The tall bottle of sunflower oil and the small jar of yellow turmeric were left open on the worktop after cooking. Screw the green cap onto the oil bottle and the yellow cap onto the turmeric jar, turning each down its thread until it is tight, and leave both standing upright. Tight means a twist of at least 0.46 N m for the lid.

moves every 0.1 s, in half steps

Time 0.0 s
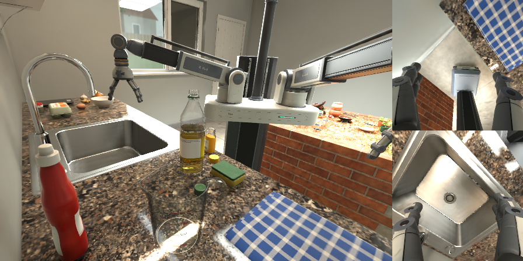C522 R415548472500600500600500493126t500425646i512574647m488574647e439493479 L620546341500600501400500507126t500575645i512426647m488426647e621490366

R502498501 L502498501
R502492501 L501492502
R501480502e500482500 L501480502e500482500
R501466502e500470500 L501468502e500468500
R501464502e500466500 L502466501e500466500
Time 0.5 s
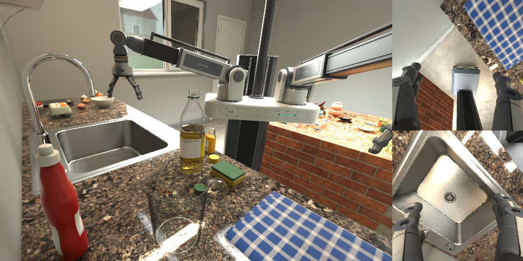C522 R415543473500600500600500493126t500425646i512574647m488574647e439490479 L620542342500600501400500507126t500575645i512426647m488426647e621487366

R502480501 L502480501
hold
hold
hold
hold
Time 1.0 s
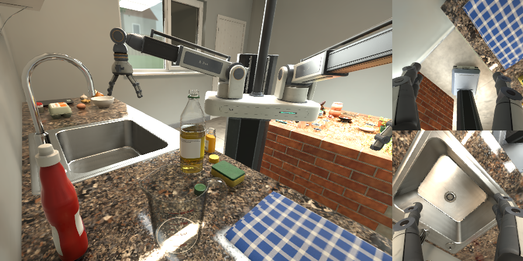C522 R415542472500600500600500493126t500425646i512574647m488574647e439487479 L620540341500600501400500507126t500575645i512426647m488426647e621484366

hold
R514496492501508502500t500506500i500495500m500495500 L492500507499506504500t500495500i500505500m500505500
R529496479501518502500t500510500 L481504512497512509500
R545498462499530502500t500504500 L470510517496520516500t500495500i500505500m500505500
R552500451499536502500t500503500i500496500m500496500 L463512521495526518500t500497501i500502501m500502501
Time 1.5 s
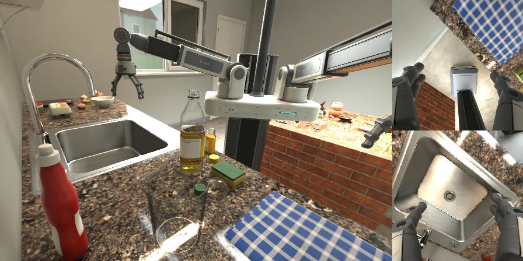C522 R421542467499600500598501479119t500432646i512568647m488568647e444488476 L616542344493600499402493517121t500570646i512432647m488432647e621485368

R557500439499546502500t500501500i500496500m500496500 L454516526492532523500t500490503i500508502m500508502
R558500427496552501500t500503500i500496500m500496500 L445516531491534526500t500498501i500502501m500502501
R554500413496560499500t500501500i500499500m500499500 L439518535488538529500t500494501i500506501m500506501
R551500404495566497500t500510502i500493502m500493502 L434518536486540531500t500505498i500496499m500496499
R545502393497574497500t500501500i500498500m500498500 L428520540483542534500
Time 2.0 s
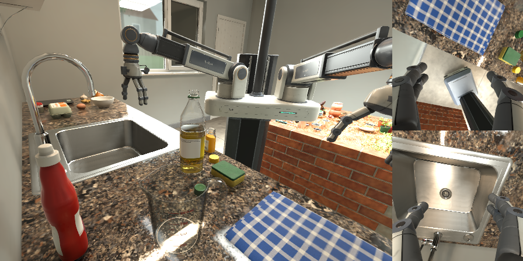C522 R434543446498600499576501435107t500438647i512562648m488562648e457488461 L600547351469595496416475548114t500566647i512435648m488435648e620492378

R543502383496578495500t500509501i500492501m500492501 L425520543481542535500i500496498m500496498
R538504376496582495500t500499499i500501499m500501499 L422520546479542535500
R537504372499584496500t500496499i500504499m500504499 L420518549477540536500
R539506370499586496500 L419518551475538536500
R540506367499586498500t500496499 L421516550473536535500
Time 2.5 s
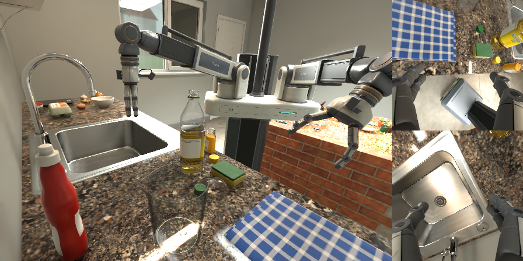C522 R444544414500600499515498401110t500436646i512563647m488563647e462489434 L579552363440580494448467579120t500569646i512432646m488432646e618503390

R542508369500586500500 L422514552471534536500
R547510369500586500500 L422512552471530538500
R554514373498586501500 L424512554471526538500
R562516379497586503500 L426510553473522535500
R573518387497586503500 L429508554472518533500
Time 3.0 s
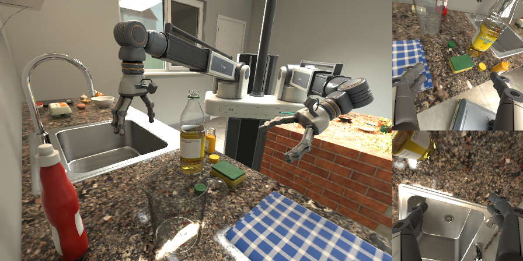C522 R455548385499600499451499413111t500435646i512564647m488564647e471492406 L561555374420559494475475594120t500569646i512432646m488432646e614517403

R582520397497586503500 L432506553474516533500
R595522412497582503500 L436506552476512530500
R606526427495578506500 L442504551477508530500
R617530445495572504500 L446504549479506527500
R622534462496566501500 L451502546483504526500
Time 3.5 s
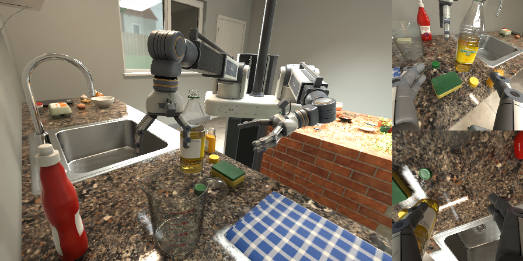C522 R479555363495600499407495464111t500435646i512564647m488564647e493498387 L544556387407535492489491599120t500569646i512432646m488432646e608530415

R623538478496560501500 L456502542486502523500
R619542488496552499500 L461502539487498520500
R608546499497546497500 L467502535488498516500
R593548506498540492500 L473500529491498513500
R574546509500532492500 L478500523495498510500
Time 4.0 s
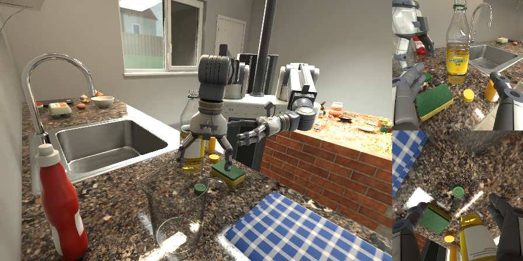C522 R509567360497600499401497510111t500435646i512564647m488564647e516507385 L534556396402518489489501599120t500569646i512432646m488432646e602538425

R557540508502524491500 L485498519497498509500
R533524505500514494500 L491498513
L499498504499500502500
hold
hold
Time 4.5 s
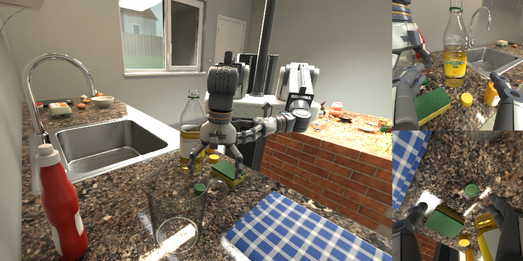C522 R515572361500600500402500518111t500435646i512564647m488564647e520512386 L533556397402514488488502599120t500569646i512432646m488432646e601540427

hold
hold
L501496502
R501496504 L499494504
R501494504
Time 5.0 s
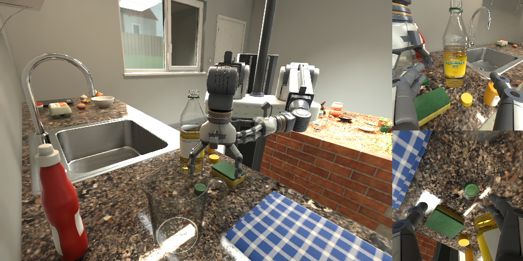C522 R515572361500600500402500518111t500435646i512564647m488564647e520512386 L532556398402514488488501599120t500569646i512432646m488432646e601539427

hold
hold
R501498502
hold
R500504500
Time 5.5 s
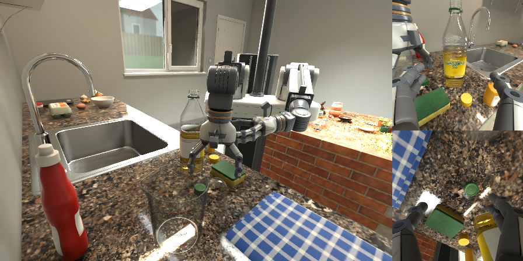C522 R515572361500600500402500518111t500435646i512564647m488564647e520512386 L532556398402514488488502599120t500569646i512432646m488432646e601539428

R498514499
R497528497
R496540495
R499546496t500501500i500499500m500499500
R500544500
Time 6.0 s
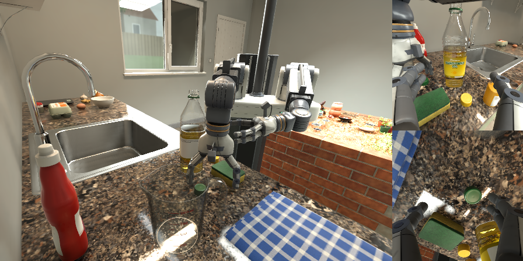C522 R514580360500600500402500518111t500435646i512564647m488564647e520518385 L532556398402514488488502599120t500569646i512432646m488432646e601539428

R501534502t500505500i500496500m500496500
R501522502i500496500m500496500
Ri500496500m500496500
R501500502t500502500i500496500m500496500
R501498502t500502500i500496500m500496500
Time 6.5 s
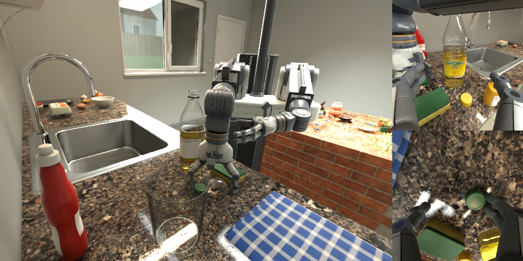C522 R514585360500600500402500518100t500441646i512558647m488558647e519523385 L532556398402514488488502599120t500569646i512432646m488432646e601539428

Rt500502500i500496500m500496500
Rt500503500i500496500m500496500
Rt500503500i500496500m500496500
Rt500503500i500496500m500496500
Rt500503500i500495500m500495500
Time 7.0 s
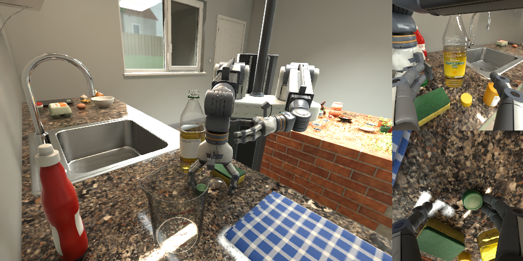C522 R514585360500600500402500518091t500445646i512552647m488552647e519523385 L532556398402514488488502599120t500569646i512432646m488432646e601539428

Rt500503500i500495500m500495500
Rt500503500i500495500m500495500
Rt500503500i500495500m500495500
Rt500504500i500495500m500495500
Rt500504500i500495500m500495500
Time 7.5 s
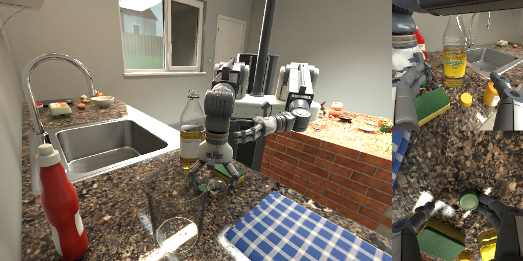C522 R514585360500600500402500518079t500449646i512545647m488545647e519523385 L532556398402514488488502599120t500569646i512432646m488432646e601539428

Rt500504500i500495500m500495500
Rt500504500i500495500m500495500
Rt500504500i500495500m500495500
Rt500504500i500495500m500495500
Rt500504500i500495500m500495500
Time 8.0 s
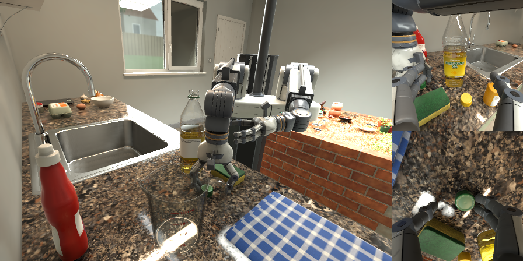C522 R514585360500600500402500518066t500455646i512538647m488538647e519523385 L532556398402514488488502599120t500569646i512432646m488432646e601539428

Rt500505500i500495500m500495500
Rt500505500i500495500m500495500
Rt500505500i500495500m500495500
Rt500505500i500495500m500495500
Rt500505500i500495500m500495500
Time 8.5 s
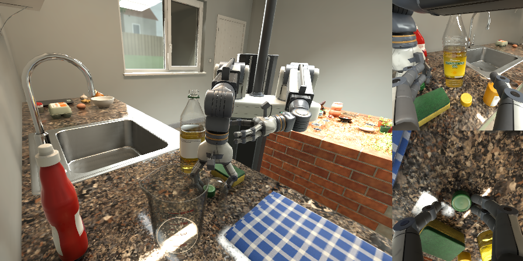C522 R514585360500600500402500518052t500462646i512532647m488531647e519523385 L532556398402514488488502599120t500569646i512432646m488432646e601539428

Rt500505500i500495500m500495500
Rt500505500i500495500m500495500
Rt500505500i500495500m500495500
Rt500505500i500495500m500495500
Rt500505500i500495500m500495500
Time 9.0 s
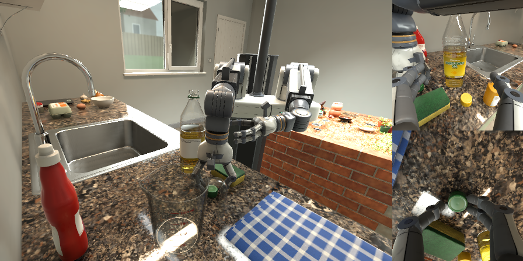C522 R514585360500600500402500518038t500469646i512525647m488524647e519523385 L532556398402514488488502599120t500569646i512432646m488432646e601539428

Rt500505500i500495500m500495500
Rt500505500i500495500m500495500
Rt500505500i500494500m500495500
R501496502t500500499i500499500m500495500
R501490502t500499500m500495500
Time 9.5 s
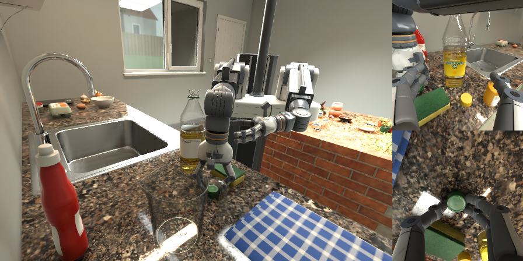C522 R514585360500600500402500518030t500472646i512522648m488517647e519523385 L532556398402514488488502599120t500569646i512432646m488432646e601539428

R501480502i500500499m500494500 L498498501
R501462502m500494500 L496498499
R501446502t500508498i500493498m500496498 L493498498
R498436501500488500500t500513496i500490497m500493496 L491498498501500502500
R494434500502474499500t500513496 L489500499
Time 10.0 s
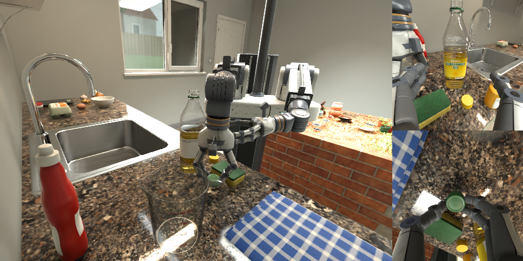C522 R513574360500600500401500513027t500473645i512520646m488514646e519515385 L531556397402514488488501599120t500569646i512432646m488432646e600540427

R489432499502460499500t500514496i500489497m500492497 L489500499499502502500
R485430500500450500500t500516495i500487496m500490496 L489500499
R484428501500438500500t500517495m500489496 L489500497
R481428499500428500500t500516495i500486496 L487500498501500502500
R477426500500418500500t500517494i500485495 L487500498
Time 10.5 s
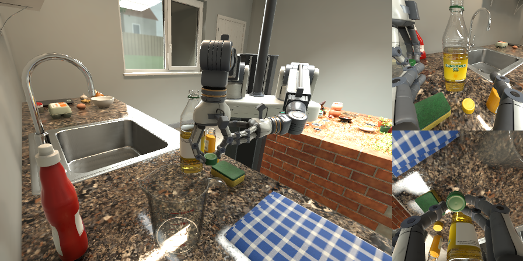C522 R509557359500600500407500464026t500474645i512520647m488514646e516501384 L528557396401512489489501599120t500569646i512432646m488432646e597541425

R475426501500412500500t500519493i500483494m500487495 L487500498501500502500
R474428504500406500500t500522492i500482493m500485494 L487500498501500502500
R474428504500402500500i500481493m500484494 L484500496
R473428506500400500500 L484500496499502502500
R473430506500398500500m500485494 L484498496499502504500
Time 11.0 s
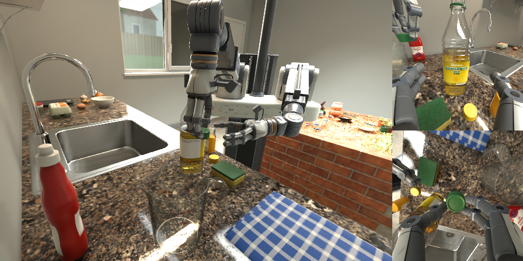C522 R502539360500600500463500407025t500474645i512520646m488513646e510486384 L524557395401510490490501599120t500569646i512432646m488432646e594542423

R471434509500396500500 L486500496
R472436510500396500500 L487500498
R473438514500398500500 L487500498501500502500
R473440516500400500500 L487498498
R475444516500402500500 L487500498501500502500
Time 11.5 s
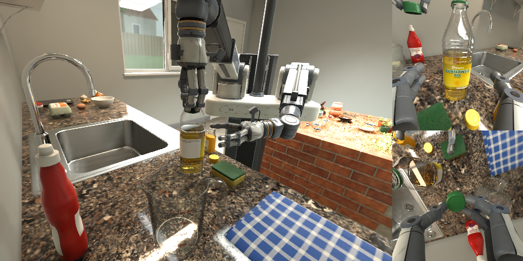C522 R495524363500600500548499412025t500474645i512520646m488513646e504473386 L520558394401509490490500599120t500569646i512432646m488432646e591544421

R475448516500408500500 L487498498
R478452517501416502500 L489500499501500502500
R480456516501422502500 L491498498
R482462516500430500500 L491500498
R484468515500440500500 L493498498499500502500
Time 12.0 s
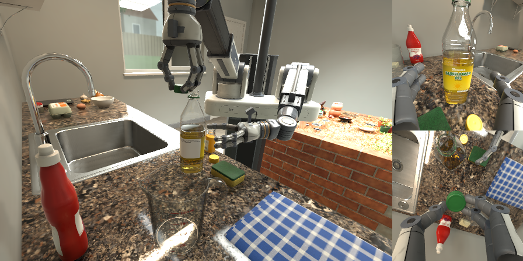C522 R490514366500600500592500462025t500474645i512520646m488513646e499464388 L517558393401508490490500599120t500569646i512432646m488432646e589545420

R487474512500452500500 L494498500
R493478511500464500500t500520493i500482494m500488495
R498486507500480500500t500515495i500486495m500491497 L498498501
hold
L501498502
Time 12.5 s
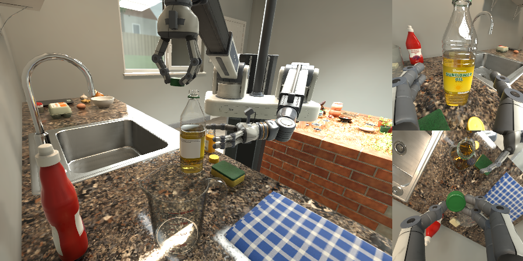C522 R488511368500600500598500483026t500474645i512520646m488514646e497460390 L516558392401507490490500599120t500569646i512432646m488432646e588546420

Rm500490496
hold
R501498502
L500498500
L488498501
L473500500t500498500i500501500m500501500
L456502498t500494501i500504501m500504501
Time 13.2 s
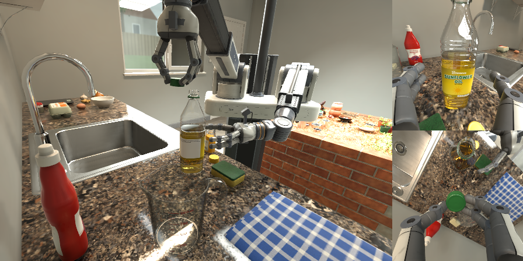C522 R488511368500600500598500482026t500474645i512520646m488514646e497460390 L513559392401507490490500600118t500568646i512433646m488433646e586546420

L444502496t500496500i500504500m500504500
L441502497t500495501i500505501m500505501
L449502496t500489502i500509502m500509502
L464500498t500498499i500505500m500505500
L479498500
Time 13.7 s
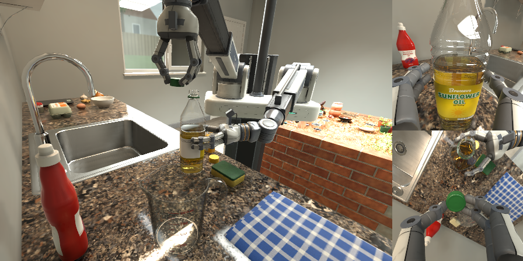C522 R488511368500600500598500482026t500474645i512520646m488514646e497460390 L500560391401507490490500600100t500559647i512442648m488442648e575547417

L490498501t500502498i500501499m500501499
Lt500499499i500503499m500503499
Lt500496500i500504500m500504500
Lt500495500i500504500m500504500
Lt500495500i500505500m500505500
hold
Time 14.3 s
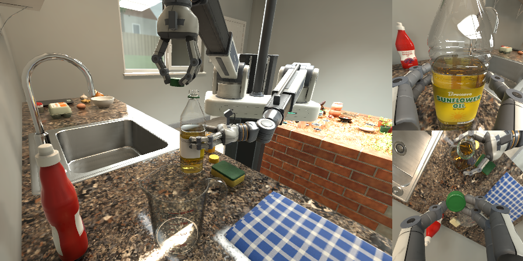C522 R488511368500600500598500482026t500474645i512520646m488514646e497460390 L499560391401507490490500599093t500556645i512447647m488447647e573547417

Lt500497500i500505500m500505500
Lt500497500i500505500m500505500
Lt500497500i500505500m500505500
Lt500496500i500505500m500505500
Lt500496500i500505500m500505500
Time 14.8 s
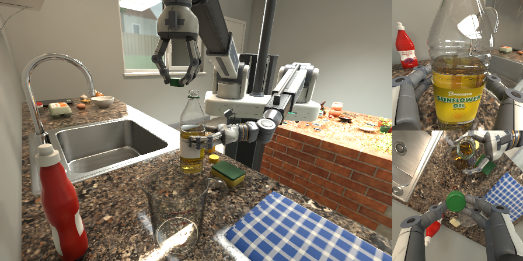C522 R488511368500600500598500482026t500474645i512520646m488514646e497460390 L499560391401507490490500599081t500552645i512453647m488453647e573547417

Lt500496500i500505500m500505500
Lt500496500i500499500m500499500
Lt500496500i500499500m500499500
Lt500495500i500505500m500505500
Lt500486499i500514499m500514499
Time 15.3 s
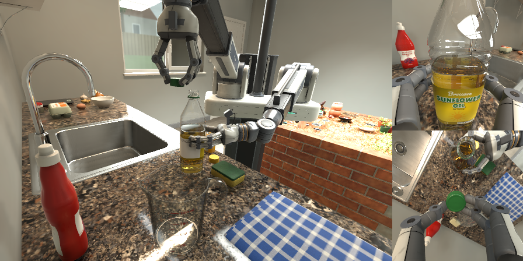C522 R488511368500600500598500482026t500474645i512520646m488514646e497460390 L499560391401507490490500599075t500547645i512455647m488455647e573547417

Lt500477498i500522498m500522498
Lt500476497
L501492504t500474496i500522497m500522497
L501488502
L498484494
L493480483
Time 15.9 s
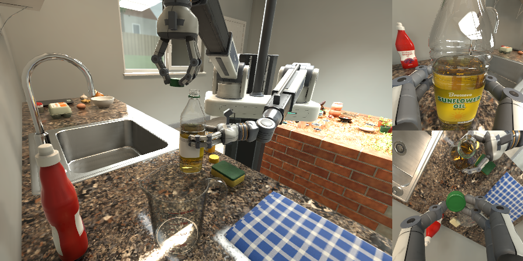C522 R488511368500600500598500482026t500474645i512520646m488514646e497460390 L499559390401507490490500600071t500546645i512457647m488457647e573547417

L491484476
L490486474
L491490476
L491490478
L489494478
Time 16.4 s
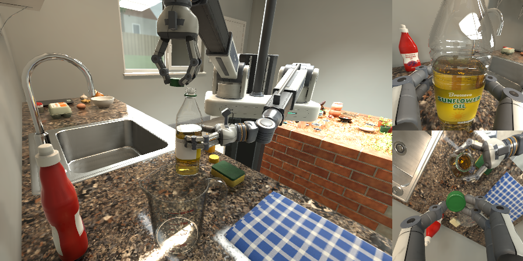C522 R488511368500600500598500482026t500474645i512520646m488514646e497460390 L496557384401507490490500600071t500545645i512457647m488457647e570546410

L489494476
Ri500485494m500491496 L489494476
L491494476
L491494478
L491494476
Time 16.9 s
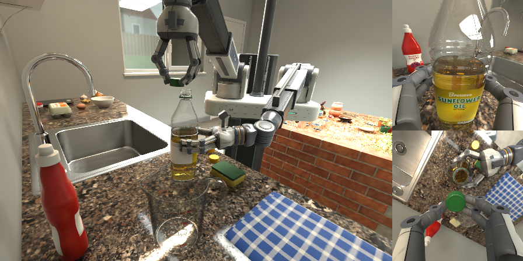C522 R488511368500600500598500482026t500474645i512520646m488514646e497460390 L493558377401507490490500600071t500545645i512457647m488457647e567546404

L491494476
L491496476
L491500478
L492504479
L494506487
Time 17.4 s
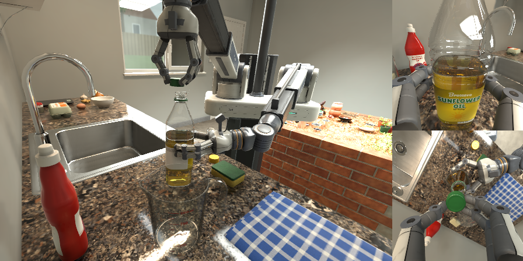C522 R488511368500600500598500482026t500474645i512520646m488514646e497460390 L490559371401507490490500600071t500545645i512457647m488457647e564547398

L499504496
hold
L503496503
hold
hold
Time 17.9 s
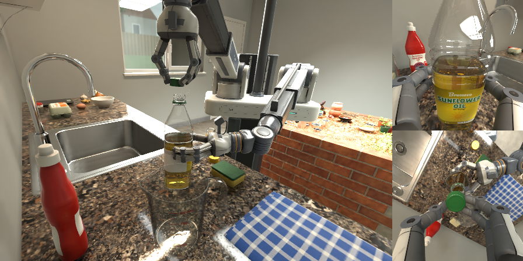C522 R488511368500600500598500482026t500474645i512520646m488514646e497460390 L490560370401507490490500600071t500545645i512457647m488457647e563548397

R508510506
R512520511500498500500
R512522511
R509516508
R506512505
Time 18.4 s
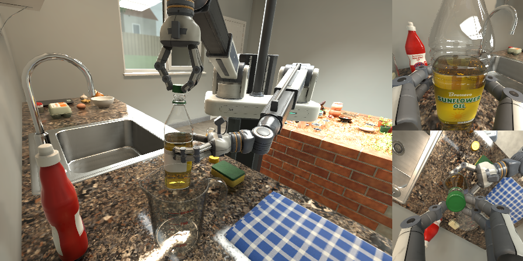C522 R490515369500600500599500483026t500474645i512520646m488514646e499464391 L490560370401507490490500599071t500545645i512457647m488457647e563548397

R503508503500494500500
R503504503500468500500
R506502505500438500500
R508500506500416500500
R508500506500406500500t500518494i500483494m500490497
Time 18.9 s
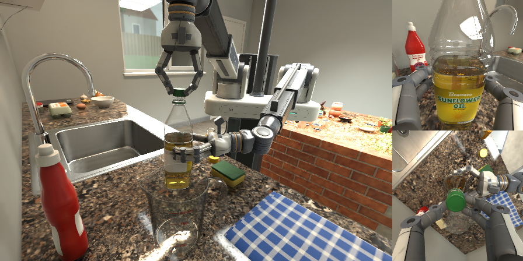C522 R490518369500600500598500519026t500474645i512520646m488514646e499466391 L490560370401507490490500599071t500545645i512457647m488457647e563548397

R506500507500406500500t500520493i500481493m500488496
R504500507498410501500t500522492i500480492m500486495
R504500505498422501500
R504500505500436500500
R504498505500462500500
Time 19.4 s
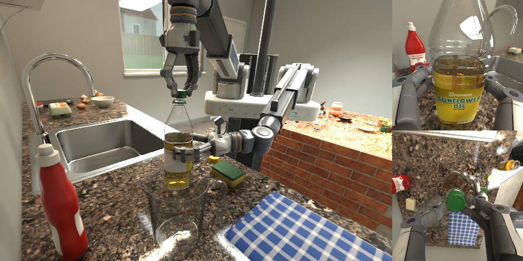C522 R491518370500600500562500578025t500474645i512520646m488513646e500467392 L490560370401507490490500599071t500545645i512457647m488457647e563548397

Rt500520493i500481493m500489496
Rt500515495i500485494m500492497
hold
hold
Ri500485495
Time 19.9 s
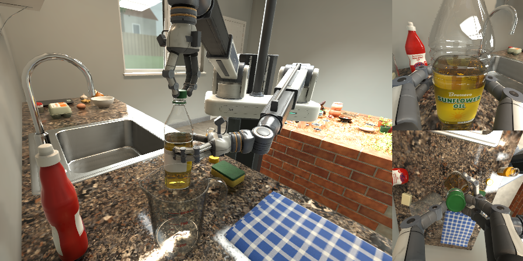C522 R491518370500600500557500582026t500474645i512520646m488514646e500467393 L490560370401507490490500599071t500545645i512457647m488457647e563548397

hold
hold
hold
R503504503
R503510503500502500500
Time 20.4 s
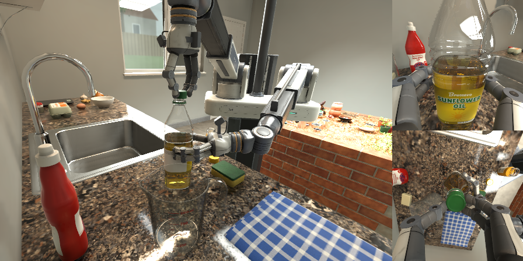C522 R491519370500600500557500582026t500474645i512520646m488514646e500467393 L490560370401507490490500599071t500545645i512457647m488457647e563548397

R502510501500514500500
R502504501500534500500
R502502499500568500500t500518494i500483494m500491497
R499502498500600500500t500520493i500481493m500490496
R497502497500616500500t500523491i500480492m500488495
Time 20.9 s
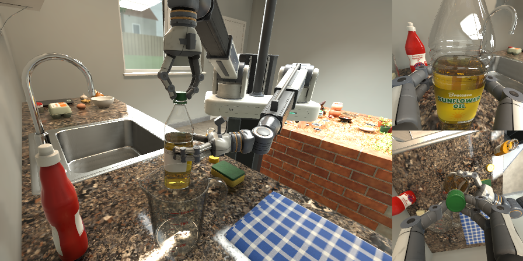C522 R491520370500600500585500552025t500474645i512520646m488513646e500468392 L490560370401507490490501600071t500545645i512457647m488457647e563548397

R498502499500620500500
R496502499500620500500t500522492
R496502501500620500500i500479492
R494502502500620500500
R495502504500620500500
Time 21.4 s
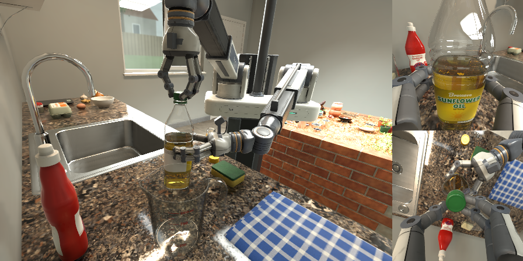C522 R489520369500600500584500446024t500475645i512520646m488512645e499468391 L490560370401507490490501600071t500545645i512457647m488457647e563548397

R495502506500622500500
R496502507500622500500
R498500507500620500500
R498500507500620500500
R498502509500620500500
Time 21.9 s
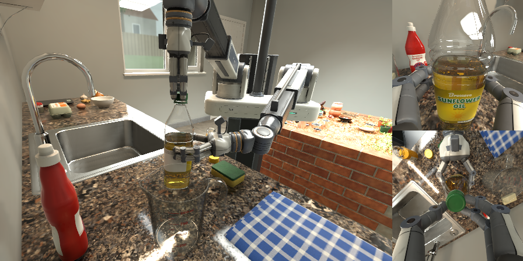C522 R488520370500600499499499400024t500474645i512520646m488512645e498469392 L490560370401507490490500600071t500545645i512457647m488457647e563548397

R498502509502622499500
R501500510502620499500
R502500508500620500500
R505500509500620500500m500490497
R507500508500618500500
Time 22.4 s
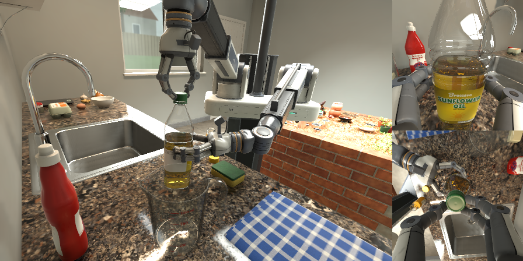C522 R488520372500600499414500449025t500474645i512519646m488512645e498469394 L490560370401507490490500600071t500546645i512457647m488457647e563548397

R506500507502596499500
R506500505502568499500t500517494i500484494m500492497 L502496501500500500500
R505500503502536499500t500506498i500494498m500497499
Rt500499500i500501500m500501500
Rt500498500i500502500m500502500
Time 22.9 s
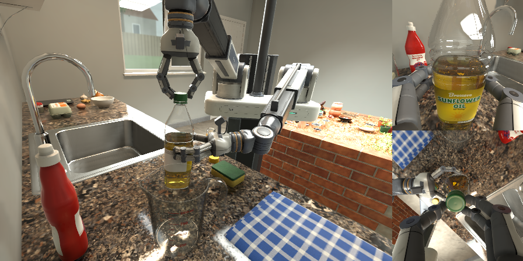C522 R489520372499600500401499487028t500472645i512521646m488514646e499469394 L490560370401507490490500600071t500546645i512457647m488457647e563548397

Rt500497500i500503500m500503500
Rt500497500i500504500m500504500
Rt500494500i500508501m500516501
Rt500497501m500519501
Rt500500501m500513501
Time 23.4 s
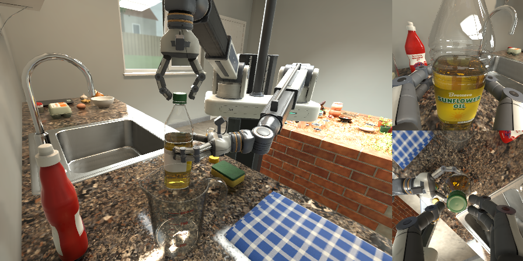C522 R489521372500600500401500487045t500467645i512529646m488529647e499469394 L490560370401507490490500600071t500546645i512457647m488457647e563548397

Rt500502500m500504500
hold
R504494501
R508494498
R508494498
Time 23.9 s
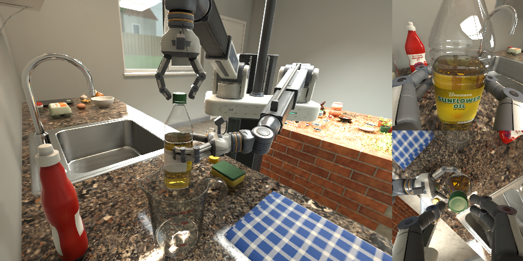C522 R489521372500600500401500487044t500469645i512530647m488530647e499469394 L490560370401507490490500600071t500546645i512457647m488457647e563548397

Rt500504500i500496500m500496500
Rt500505500i500495500m500495500
Ri500495500m500495500
Rt500505500i500495500m500495500
Rt500504500i500495500m500495500
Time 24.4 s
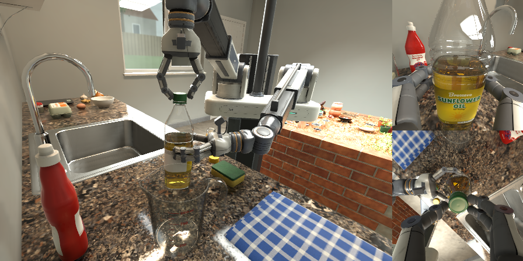C522 R490520371500600500401500487032t500475645i512525647m488524646e499469393 L490560370401507490490500600071t500546645i512457647m488457647e563548397

Rt500504500i500499500m500495500
Rt500499500m500495500
Rm500495500
Rt500509497i500492498m500495498
Rt500519494i500486496m500490496
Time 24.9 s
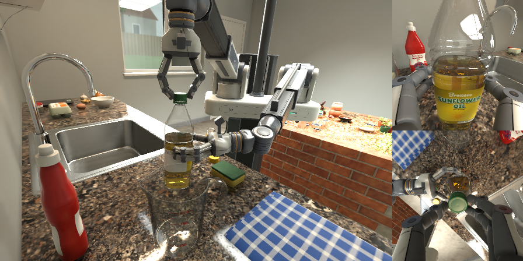C522 R490520371500600500401500487029t500476645i512523647m488520646e499469393 L490560370401507490490500600071t500546645i512457647m488457647e563548397

Rm500490496
Rt500517494i500487496m500489496
Ri500486496
hold
hold
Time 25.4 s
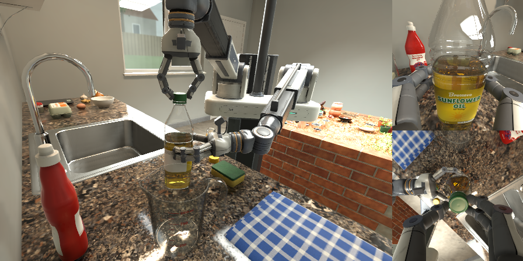C522 R490521371500600500401500487027t500478645i512524646m488520646e499469393 L490560370401507490490500600071t500545645i512457647m488457647e563548397

R502496501500528500500
R504496501498556501500
R504498501498574501500
R504498501500576500500
R504498501500572500500
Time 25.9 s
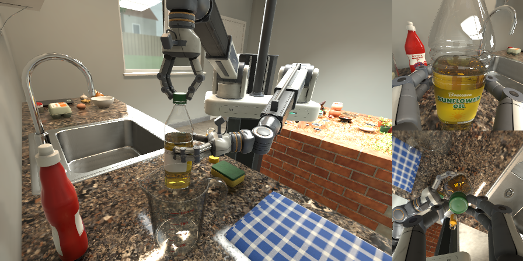C522 R490521371500600500407500536027t500478645i512523646m488521646e499469393 L490560370401507490490500600071t500545645i512457647m488457647e563548397

R504498501500566500500t500518493i500485495m500486495
R504496501500554500500t500520492i500483495m500484495
R502496501500542500500t500522491i500481494m500482494
R502496501500524500500m500483494
R503496503500512500500i500482494
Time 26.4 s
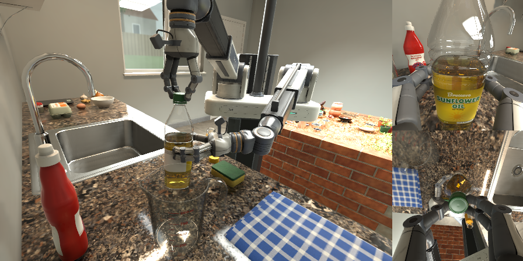C522 R490521371500600500424500565026t500478645i512523646m488520646e500469393 L490560370401507492492500600071t500545645i512457647m488457647e563548396

hold
hold
hold
Rt500512496i500491497m500491497 L502498501t500488499i500511499m500511499
Rt500499500i500499500m500499500 Lt500501500i500501500m500501500
Rt500498500i500501500m500501500 Lt500501500i500498500m500498500
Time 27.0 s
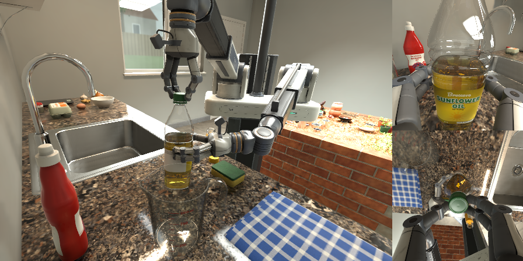C522 R490521371500600500424500565028t500477645i512523646m488521646e500469393 L490560370401507492492500600073t500547645i512457647m488457647e563548396

Rt500497500i500503500m500502500 Lt500502500i500497500m500497500
Rt500497500i500504500m500503500 Lt500502500i500496500m500496500
R502498501t500493500i500508500m500509500 Lt500506500i500492500m500492500
Rt500491500i500512500m500512500 Lt500511501i500489500m500490500
Rt500492500i500512500m500509500 Lt500509501
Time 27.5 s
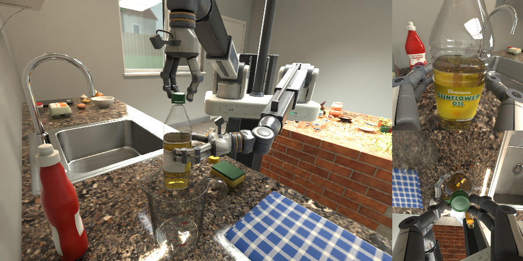C522 R490521371500600500425500566044t500469645i512532647m488529647e500469393 L490560370401507490490500600089t500554645i512448647m488448647e563548397

Lt500504500
Ri500501500
Ri500497500 L501498502t500499500
hold
R501492502t500497500i500499500m500503500 L505496503t500505500i500495499m500494499
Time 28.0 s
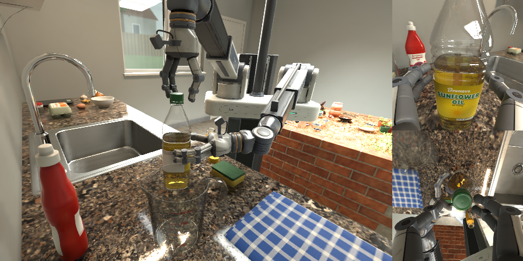C522 R490521371500600500425500566053t500465645i512536647m488534646e500469393 L490560370401507490490500600097t500558645i512443647m488444647e563548397

R501482502i500501500 L514496504i500495500
R501468502 L528494504
R503456503 L546494507i500498500
R503460510497494497500t500492500i500508500m500508500 L565492508m500499500
R504472522493484490500t500491500i500509500m500509500 L580492510
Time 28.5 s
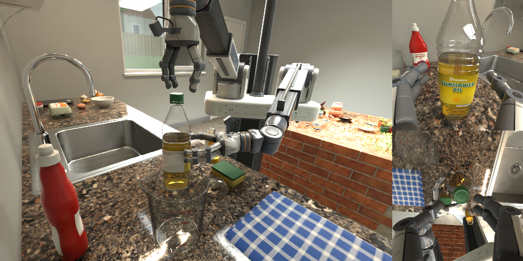C522 R490515371500600500425500566058t500462645i512537647m488537646e499463393 L496559371401507490490500600107t500563645i512438647m488439646e571548398

R503492539489472483500 L581492514503502497500t500489500i500508500m500510500
R503512551485462477500 L570494519512506490500t500487500i500512500m500513500
R504530562482454474500 L554496526520510484500i500512500m500513500
R501546568479448471500 L540496530528512475500t500494500i500512500m500513500
R499560575474444468500 L529498535537510468500t500497500i500512500m500512500
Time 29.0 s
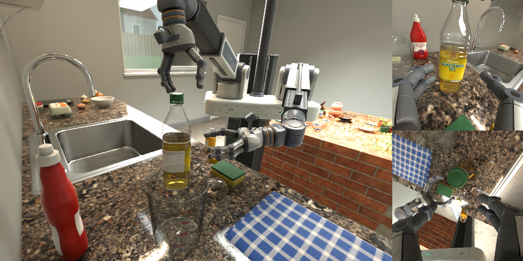C522 R491518383522597490410524536075t500453645i512545647m488545646e490469410 L514559376402518497495488599081t500550645i512451647m488453646e584541400

R498572578469442465500 L521500537544508460500t500496500i500511500m500506500
R500580579465442465500 L514504542549502454500t500494500i500505500m500505500
R502586579457442467500 L508504541551496447500t500491500i500503500
R505588580449444467500 L505506544554488442500t500501500i500502500
R507588579443448469500 L502506543552480437500t500492499i500510499m500509499
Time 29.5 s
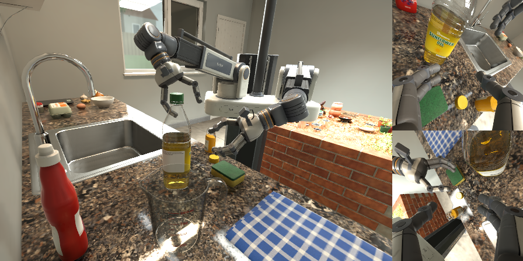C522 R492539402556580479417551477075t500453645i512545647m488545646e476495433 L518561386416553512482453586065t500543646i512461647m488461646e580525401

R511588578438454473500 L500508544549470433500t500498500i500501500m500501500
R516586575434462474500 L500508542545462433500t500488499i500507499m500507500
R519584572431470479500 L499510540536454433500t500499500i500496500m500497500
R522580568432478481500 L499512538528448433500m500497500
R527574563433488484500 L500514535519444436500
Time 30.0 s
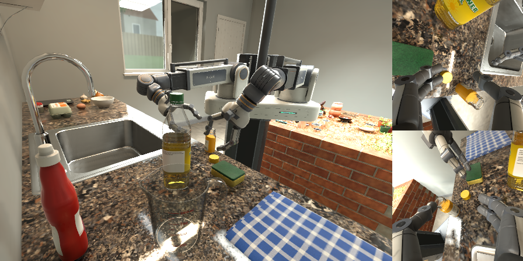C522 R496560420579548462442538428075t500453645i512545647m488545646e470527457 L518565396453587515429453552056t500538645i512464646m488464646e562512408

R531566555438494487500 L501514533512442440500
R533558547445500491500 L500514529503444445500
R534550538452502491500 L501514525497446453500
R534542530460506493500 L500512521492454461500
R530532523469506495500 L501510518491464471500
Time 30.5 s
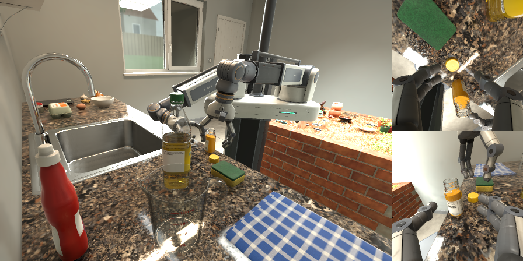C522 R504574430582518446444507417075t500453645i512545647m488545646e475552473 L519569403491600503401491510060t500539645i512462646m488462646e543509418

R521520515480506497500 L501506512494476481500
L504502505497488490500
R504500501498500501500 L502498501
hold
hold
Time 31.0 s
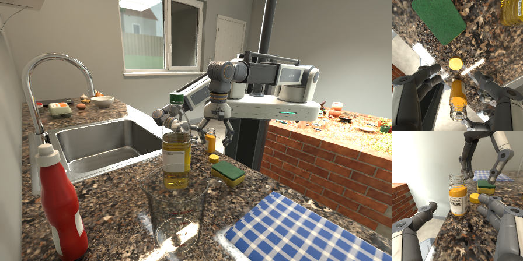C522 R507577432581512442442500419075t500453645i512545647m488545646e478557476 L519570404500600500400500499060t500539645i512462646m488462646e538510421

hold
hold
L502498499
R502498499 L504500499
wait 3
L502510501t500498500i500502500m500502500
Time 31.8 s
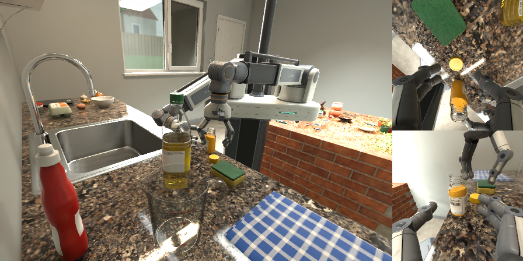C522 R507577432581512443442500418075t500453645i512545647m488545646e478557476 L520570404500600500400500500060t500539645i512462646m488462646e539510421

L505524503t500493500i500505500m500505500
L505542503t500497500i500502500m500502500
L505554503t500489498i500508499m500508499
L502556501t500498500i500502500m500502500
L502548501t500492499i500506500m500506500
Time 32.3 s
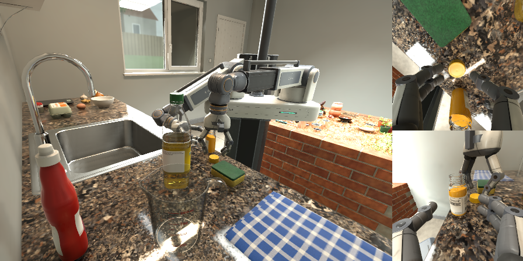C522 R507577432581512443442500418075t500453645i512545647m488545646e478557476 L520581404500600500400500500045t500530644i512468646m488468646e539519421

R507500496500498500500 L502532499t500497501i500504501m500504501
R514500490501494502500t500501500m500499500 L502518499
R522502483501490502500t500505500i500496500m500496500 Lt500497501i500504500m500504500
R527502479503488503500t500504500i500497500 Lt500496500i500505500m500505500
R529504479503488503500t500505500i500496500m500496500 L501498502t500496500i500505500m500505500
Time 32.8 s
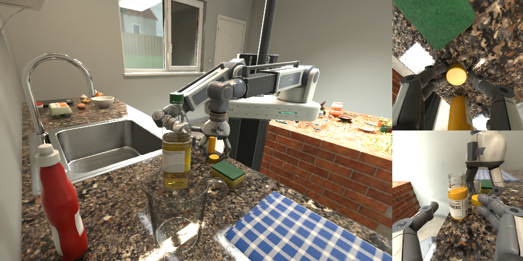C522 R510578429584514447447500415069t500457645i512543647m488543646e479557471 L520586404500600500400500500035t500526645i512473646m488473646e539523421

R526502482501488504500t500512499i500490499m500491499 Lt500501500i500505500m500499500
R519502486501492502500t500505500i500495500m500495500 Lt500501500i500505500m500499500
R512500492t500505500i500495500m500495500 L502496501t500495499i500503499m500504499
R505498496500498500500t500504501i500495501m500495501 L502490501t500484495i500508497m500512497
Ri500495500 L502480501t500484495i500508497m500512497
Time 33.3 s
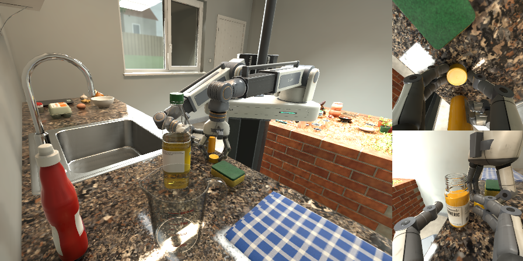C522 R514578426587515453452500412053t500465645i512536647m488535646e481557466 L520586404500600500400500500031t500524645i512477646m488475646e539523421

Rt500505500i500495500m500495500 L502462501t500484495i500510497m500512497
R502498501t500505500i500495500m500495500 L502446501i500512497m500513497
Rt500505500i500495500m500495500 L504426501496504501500t500485495
Rt500505500i500495500m500495500 L506416505494510502500
Rt500505500i500495500m500495500 L505410517494524502500m500513496
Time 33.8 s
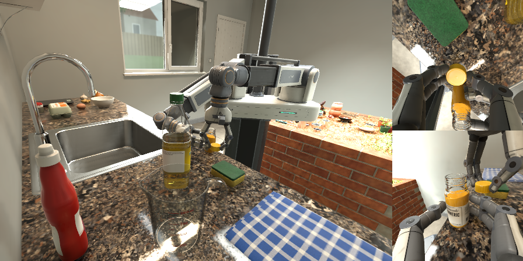C522 R514578425587515453453500412040t500472646i512529647m488528647e481557466 L521572404499600498400499502030t500523645i512477646m488475647e540511422

Rt500503499i500498499m500498499 L505412530496536501500
Rt500511497i500492498m500492498 L504424549496546501500
Rt500520493i500485496m500485496 L506438563498554501500
Rt500524491i500482495m500482495 L507460573501562498500t500484494i500513496m500514496
Ri500482495 L508478577503564495500
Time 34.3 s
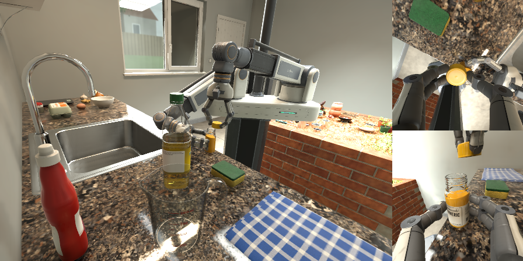C522 R514578426587515453453500412036t500474645i512527646m488527646e481557466 L521556414497600496407499537030t500523645i512477646m488475646e543497434

Rt500524491i500481494m500481494 L509498572505558494500
L507506560505548496500
L504508536503528497500
L503502516
hold
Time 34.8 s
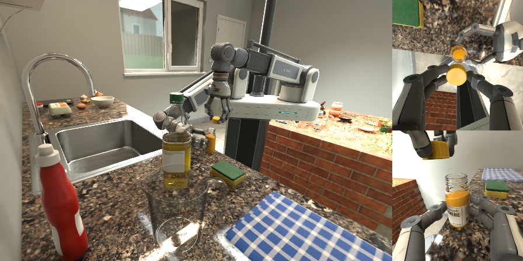C522 R514578426587515453453500412035t500475645i512527646m488527646e481557466 L523556429500600500428500570030t500523645i512477646m488475646e543498443

L502498499
hold
hold
L494502493
L486506487
L480512481
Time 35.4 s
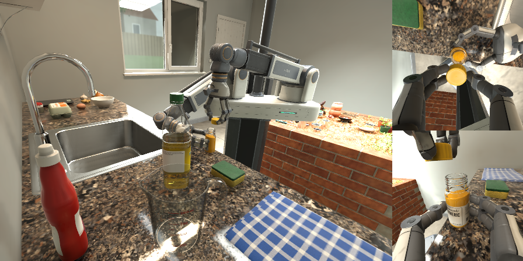C522 R514578426587515453453500412035t500475645i512527646m488527646e481557466 L521557427500600500428500569030t500523645i512477646m488475646e542499442

L477516480
L482518482
L488516489
L496512495
L500508500501494502500
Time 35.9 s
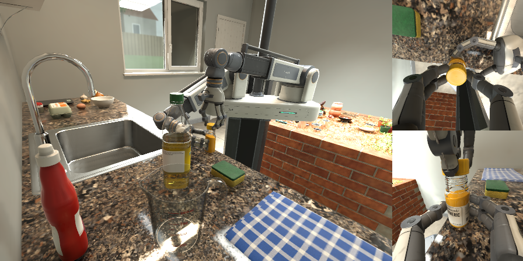C522 R514578426587515453453500412035t500475645i512527646m488527646e481557466 L517561424500600500428500569030t500523645i512477646m488475646e538502438

L502506499501468502500
L502504499500438500500
L504502499500416500500
L504500499500406500500t500482493i500514495m500516495
L504500499501406502500t500479492i500516494m500518494
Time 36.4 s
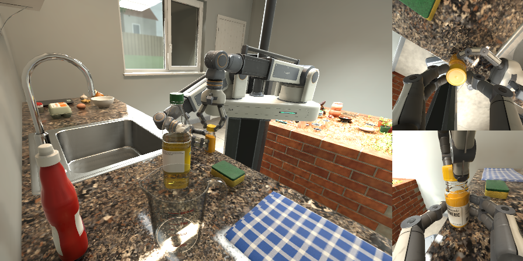C522 R514578426587515453453500412035t500475645i512527646m488527646e481557466 L517562423500600500403500524030t500523645i512477646m488475646e538503438

L502502499500410500500t500478491i500517494m500519494
L504502499500422500500
L504502499500436500500
L504500501501462502500
L502498501
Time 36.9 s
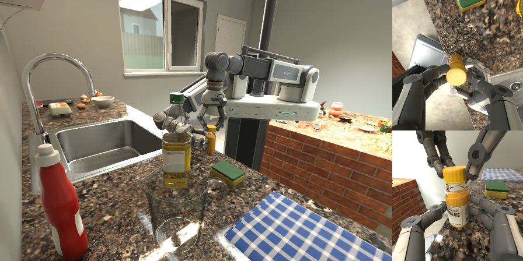C522 R514578425587515453453500412035t500475645i512527646m488527646e481557466 L518563423500600500406500465029t500523645i512478646m488475646e538504438

L501498502500498500500
hold
hold
L502504501
L502510499500502500500
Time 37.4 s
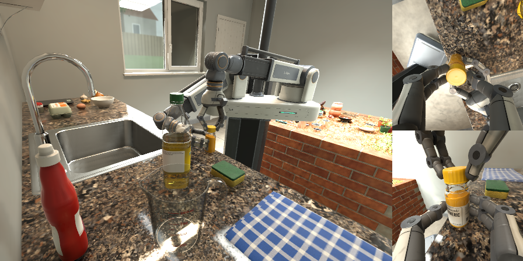C522 R514578426587515453453500412035t500475645i512527646m488527646e481557466 L517564423500600500407500464029t500523645i512478646m488475646e538504438

L502510499500516500500
L500504500500534500500
L501504502500566500500
L501504502500596500500
L501504502498612501500
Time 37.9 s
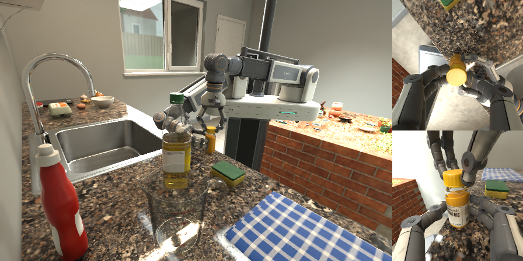C522 R514578426587515453453500412035t500475645i512527646m488527646e481557466 L517565423500600500400500504029t500523645i512478646m488476646e538505438

L499504502498616501500
L501504502500616500500
L501502502500616500500
L503502503500616500500
L503502503500616500500
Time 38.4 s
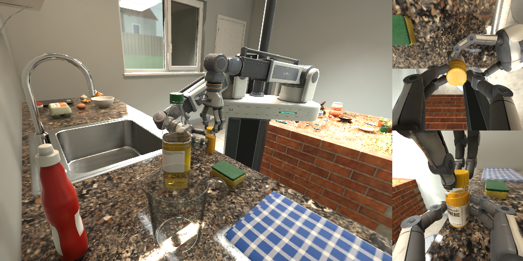C522 R514578425587515453452500412035t500475645i512527646m488527646e481557466 L517565424500600500439500579029t500523645i512478646m488476646e538505438

L503502503500616500500
L503502503500616500500
L503502503500616500500
L505502503500616500500
L504502501500616500500
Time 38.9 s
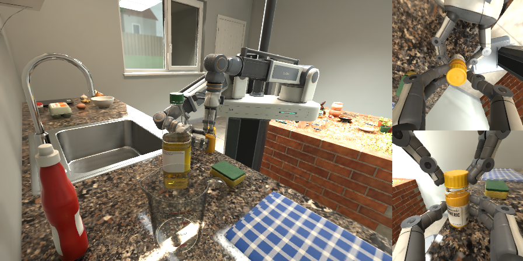C522 R514578426587515453452500412035t500475645i512527646m488527646e481557466 L517565424500600500541500591029t500523645i512478646m488476646e538505439

L504502501500616500500
L504502501500616500500
L506502500500616500500
L506502498500616500500
L506502498499616498500
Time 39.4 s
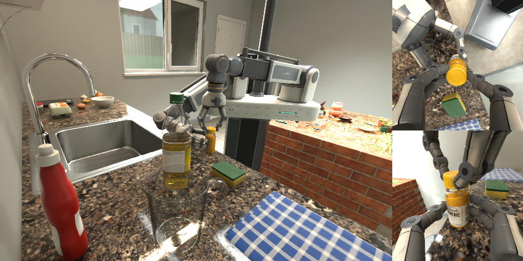C522 R514578426587515453453500412035t500475645i512527646m488527646e481557466 L518565424499600500599501516029t500523645i512478646m488476646e539506439

L504502499499616498500
L504502499498616499500
L503502497498614501500
L503500497500612500500
L503500497499604498500
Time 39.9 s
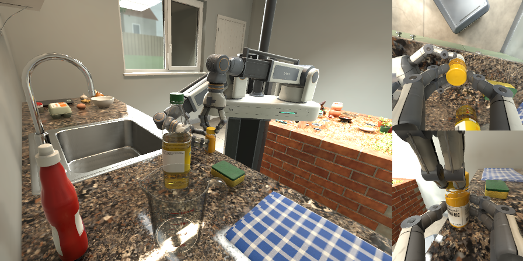C522 R514578426587515453452500412035t500475645i512527646m488527646e481557466 L518565424499600500569501428029t500523645i512478646m488476646e540506438

L501500498498592499500
L501500498498576499500
L501500498500564500500
L502500499500552500500
L502500499498542501500
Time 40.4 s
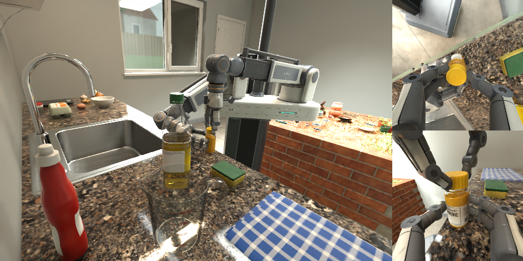C522 R514578425586515452452500413035t500473646i512526646m488525645e481557466 L518565423500600501515501401029t500523645i512477646m488476646e539506438

Rm500483495 L502500499498526499500
hold
Ri500484496m500484496
hold
hold
Rt500513496i500492499m500492499 Lt500489497i500508498m500510498
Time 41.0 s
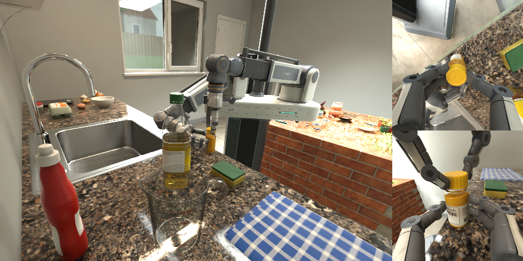C522 R514578425586515452451500413035t500473646i512526645m488525645e481557467 L518565423500600500506500400029t500523645i512477646m488476646e539506438

Rt500499500i500499500m500499500 Lt500501500i500501500m500501500
Rt500498500i500501500m500501500 Lt500501500i500499500m500499500
Rt500497500i500502500m500502500 Lt500502500i500497500m500497500
Rt500496500i500503500m500504500 Lt500503500i500496500m500496500
Rt500491499i500508500m500509500 Lt500508500i500492500m500491500
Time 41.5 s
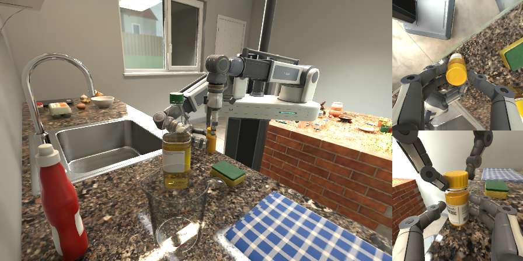C522 R514578426587515453452500412043t500469646i512529646m488529645e481557466 L518566423500600500504500400037t500527645i512474646m488472646e539506438

Rt500489500i500513501m500514501 Lt500512500i500488500m500490500
Ri500510501m500510501 Li500491500
Rt500495500
hold
R499498502500502500500t500496499i500503500m500504500 L502492501t500503500i500497500m500497500
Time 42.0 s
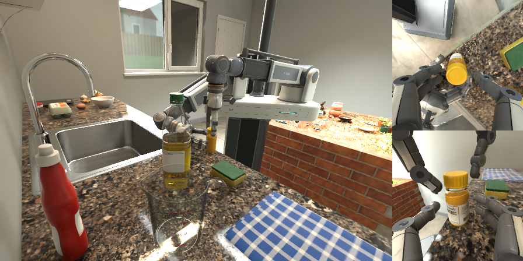C522 R514578426587515453453500412064t500459646i512540647m488540646e481557466 L518566423500600500504500400057t500538645i512464646m488463646e539506438

R493496506500504500500t500497500i500503500 L502484501
R486494515500508500500t500495500i500505500m500505500 L502470501t500504500i500495500m500495500
R475490522501512502500i500504500 L502456499
R465486529501514502500 L502442499t500505500i500495500m500495500
R458480533500516500500 L502430501
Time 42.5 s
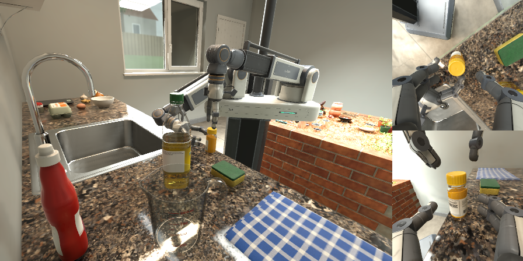C522 R508577430582516446445500417074t500454646i512545647m488545646e479556472 L519556423500600500504500400068t500543645i512458646m488458646e539499438

R456476536500518500500 L501428502t500504500i500496500m500496500
R460474535500518500500 L501432502
R465476531500516500500 L502444501
R474482524500512500500 L502456501
R482486516500510500500 L502470499
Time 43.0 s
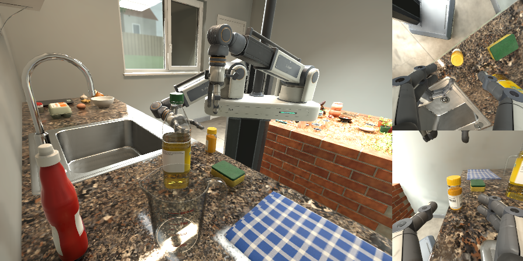C522 R499572437574516435434500425074t500453646i512545647m488545646e476551483 L518542423500600500504500400074t500546645i512455646m488455646e539487438

R488490510 L502482499
hold
R499496502
hold
hold
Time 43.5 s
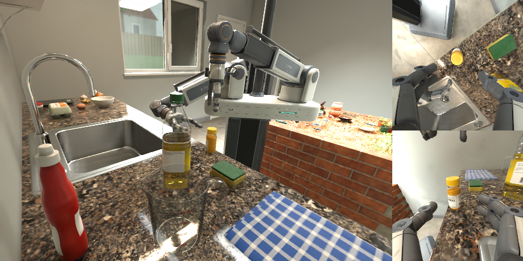C522 R497571438573516434433500426074t500453646i512545647m488545646e475550485 L518541423500600500504500400074t500546645i512455646m488455646e538485438

hold
hold
hold
hold
hold
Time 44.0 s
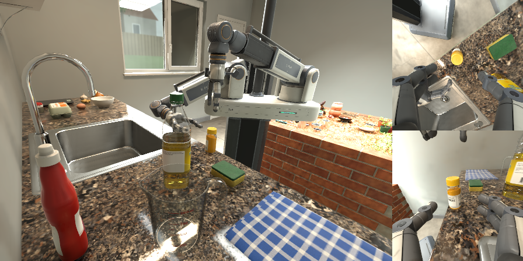C522 R497571438573516434433500426074t500453646i512545647m488545646e475550485 L518541423500600500504500400074t500546645i512455646m488455646e538486438

done
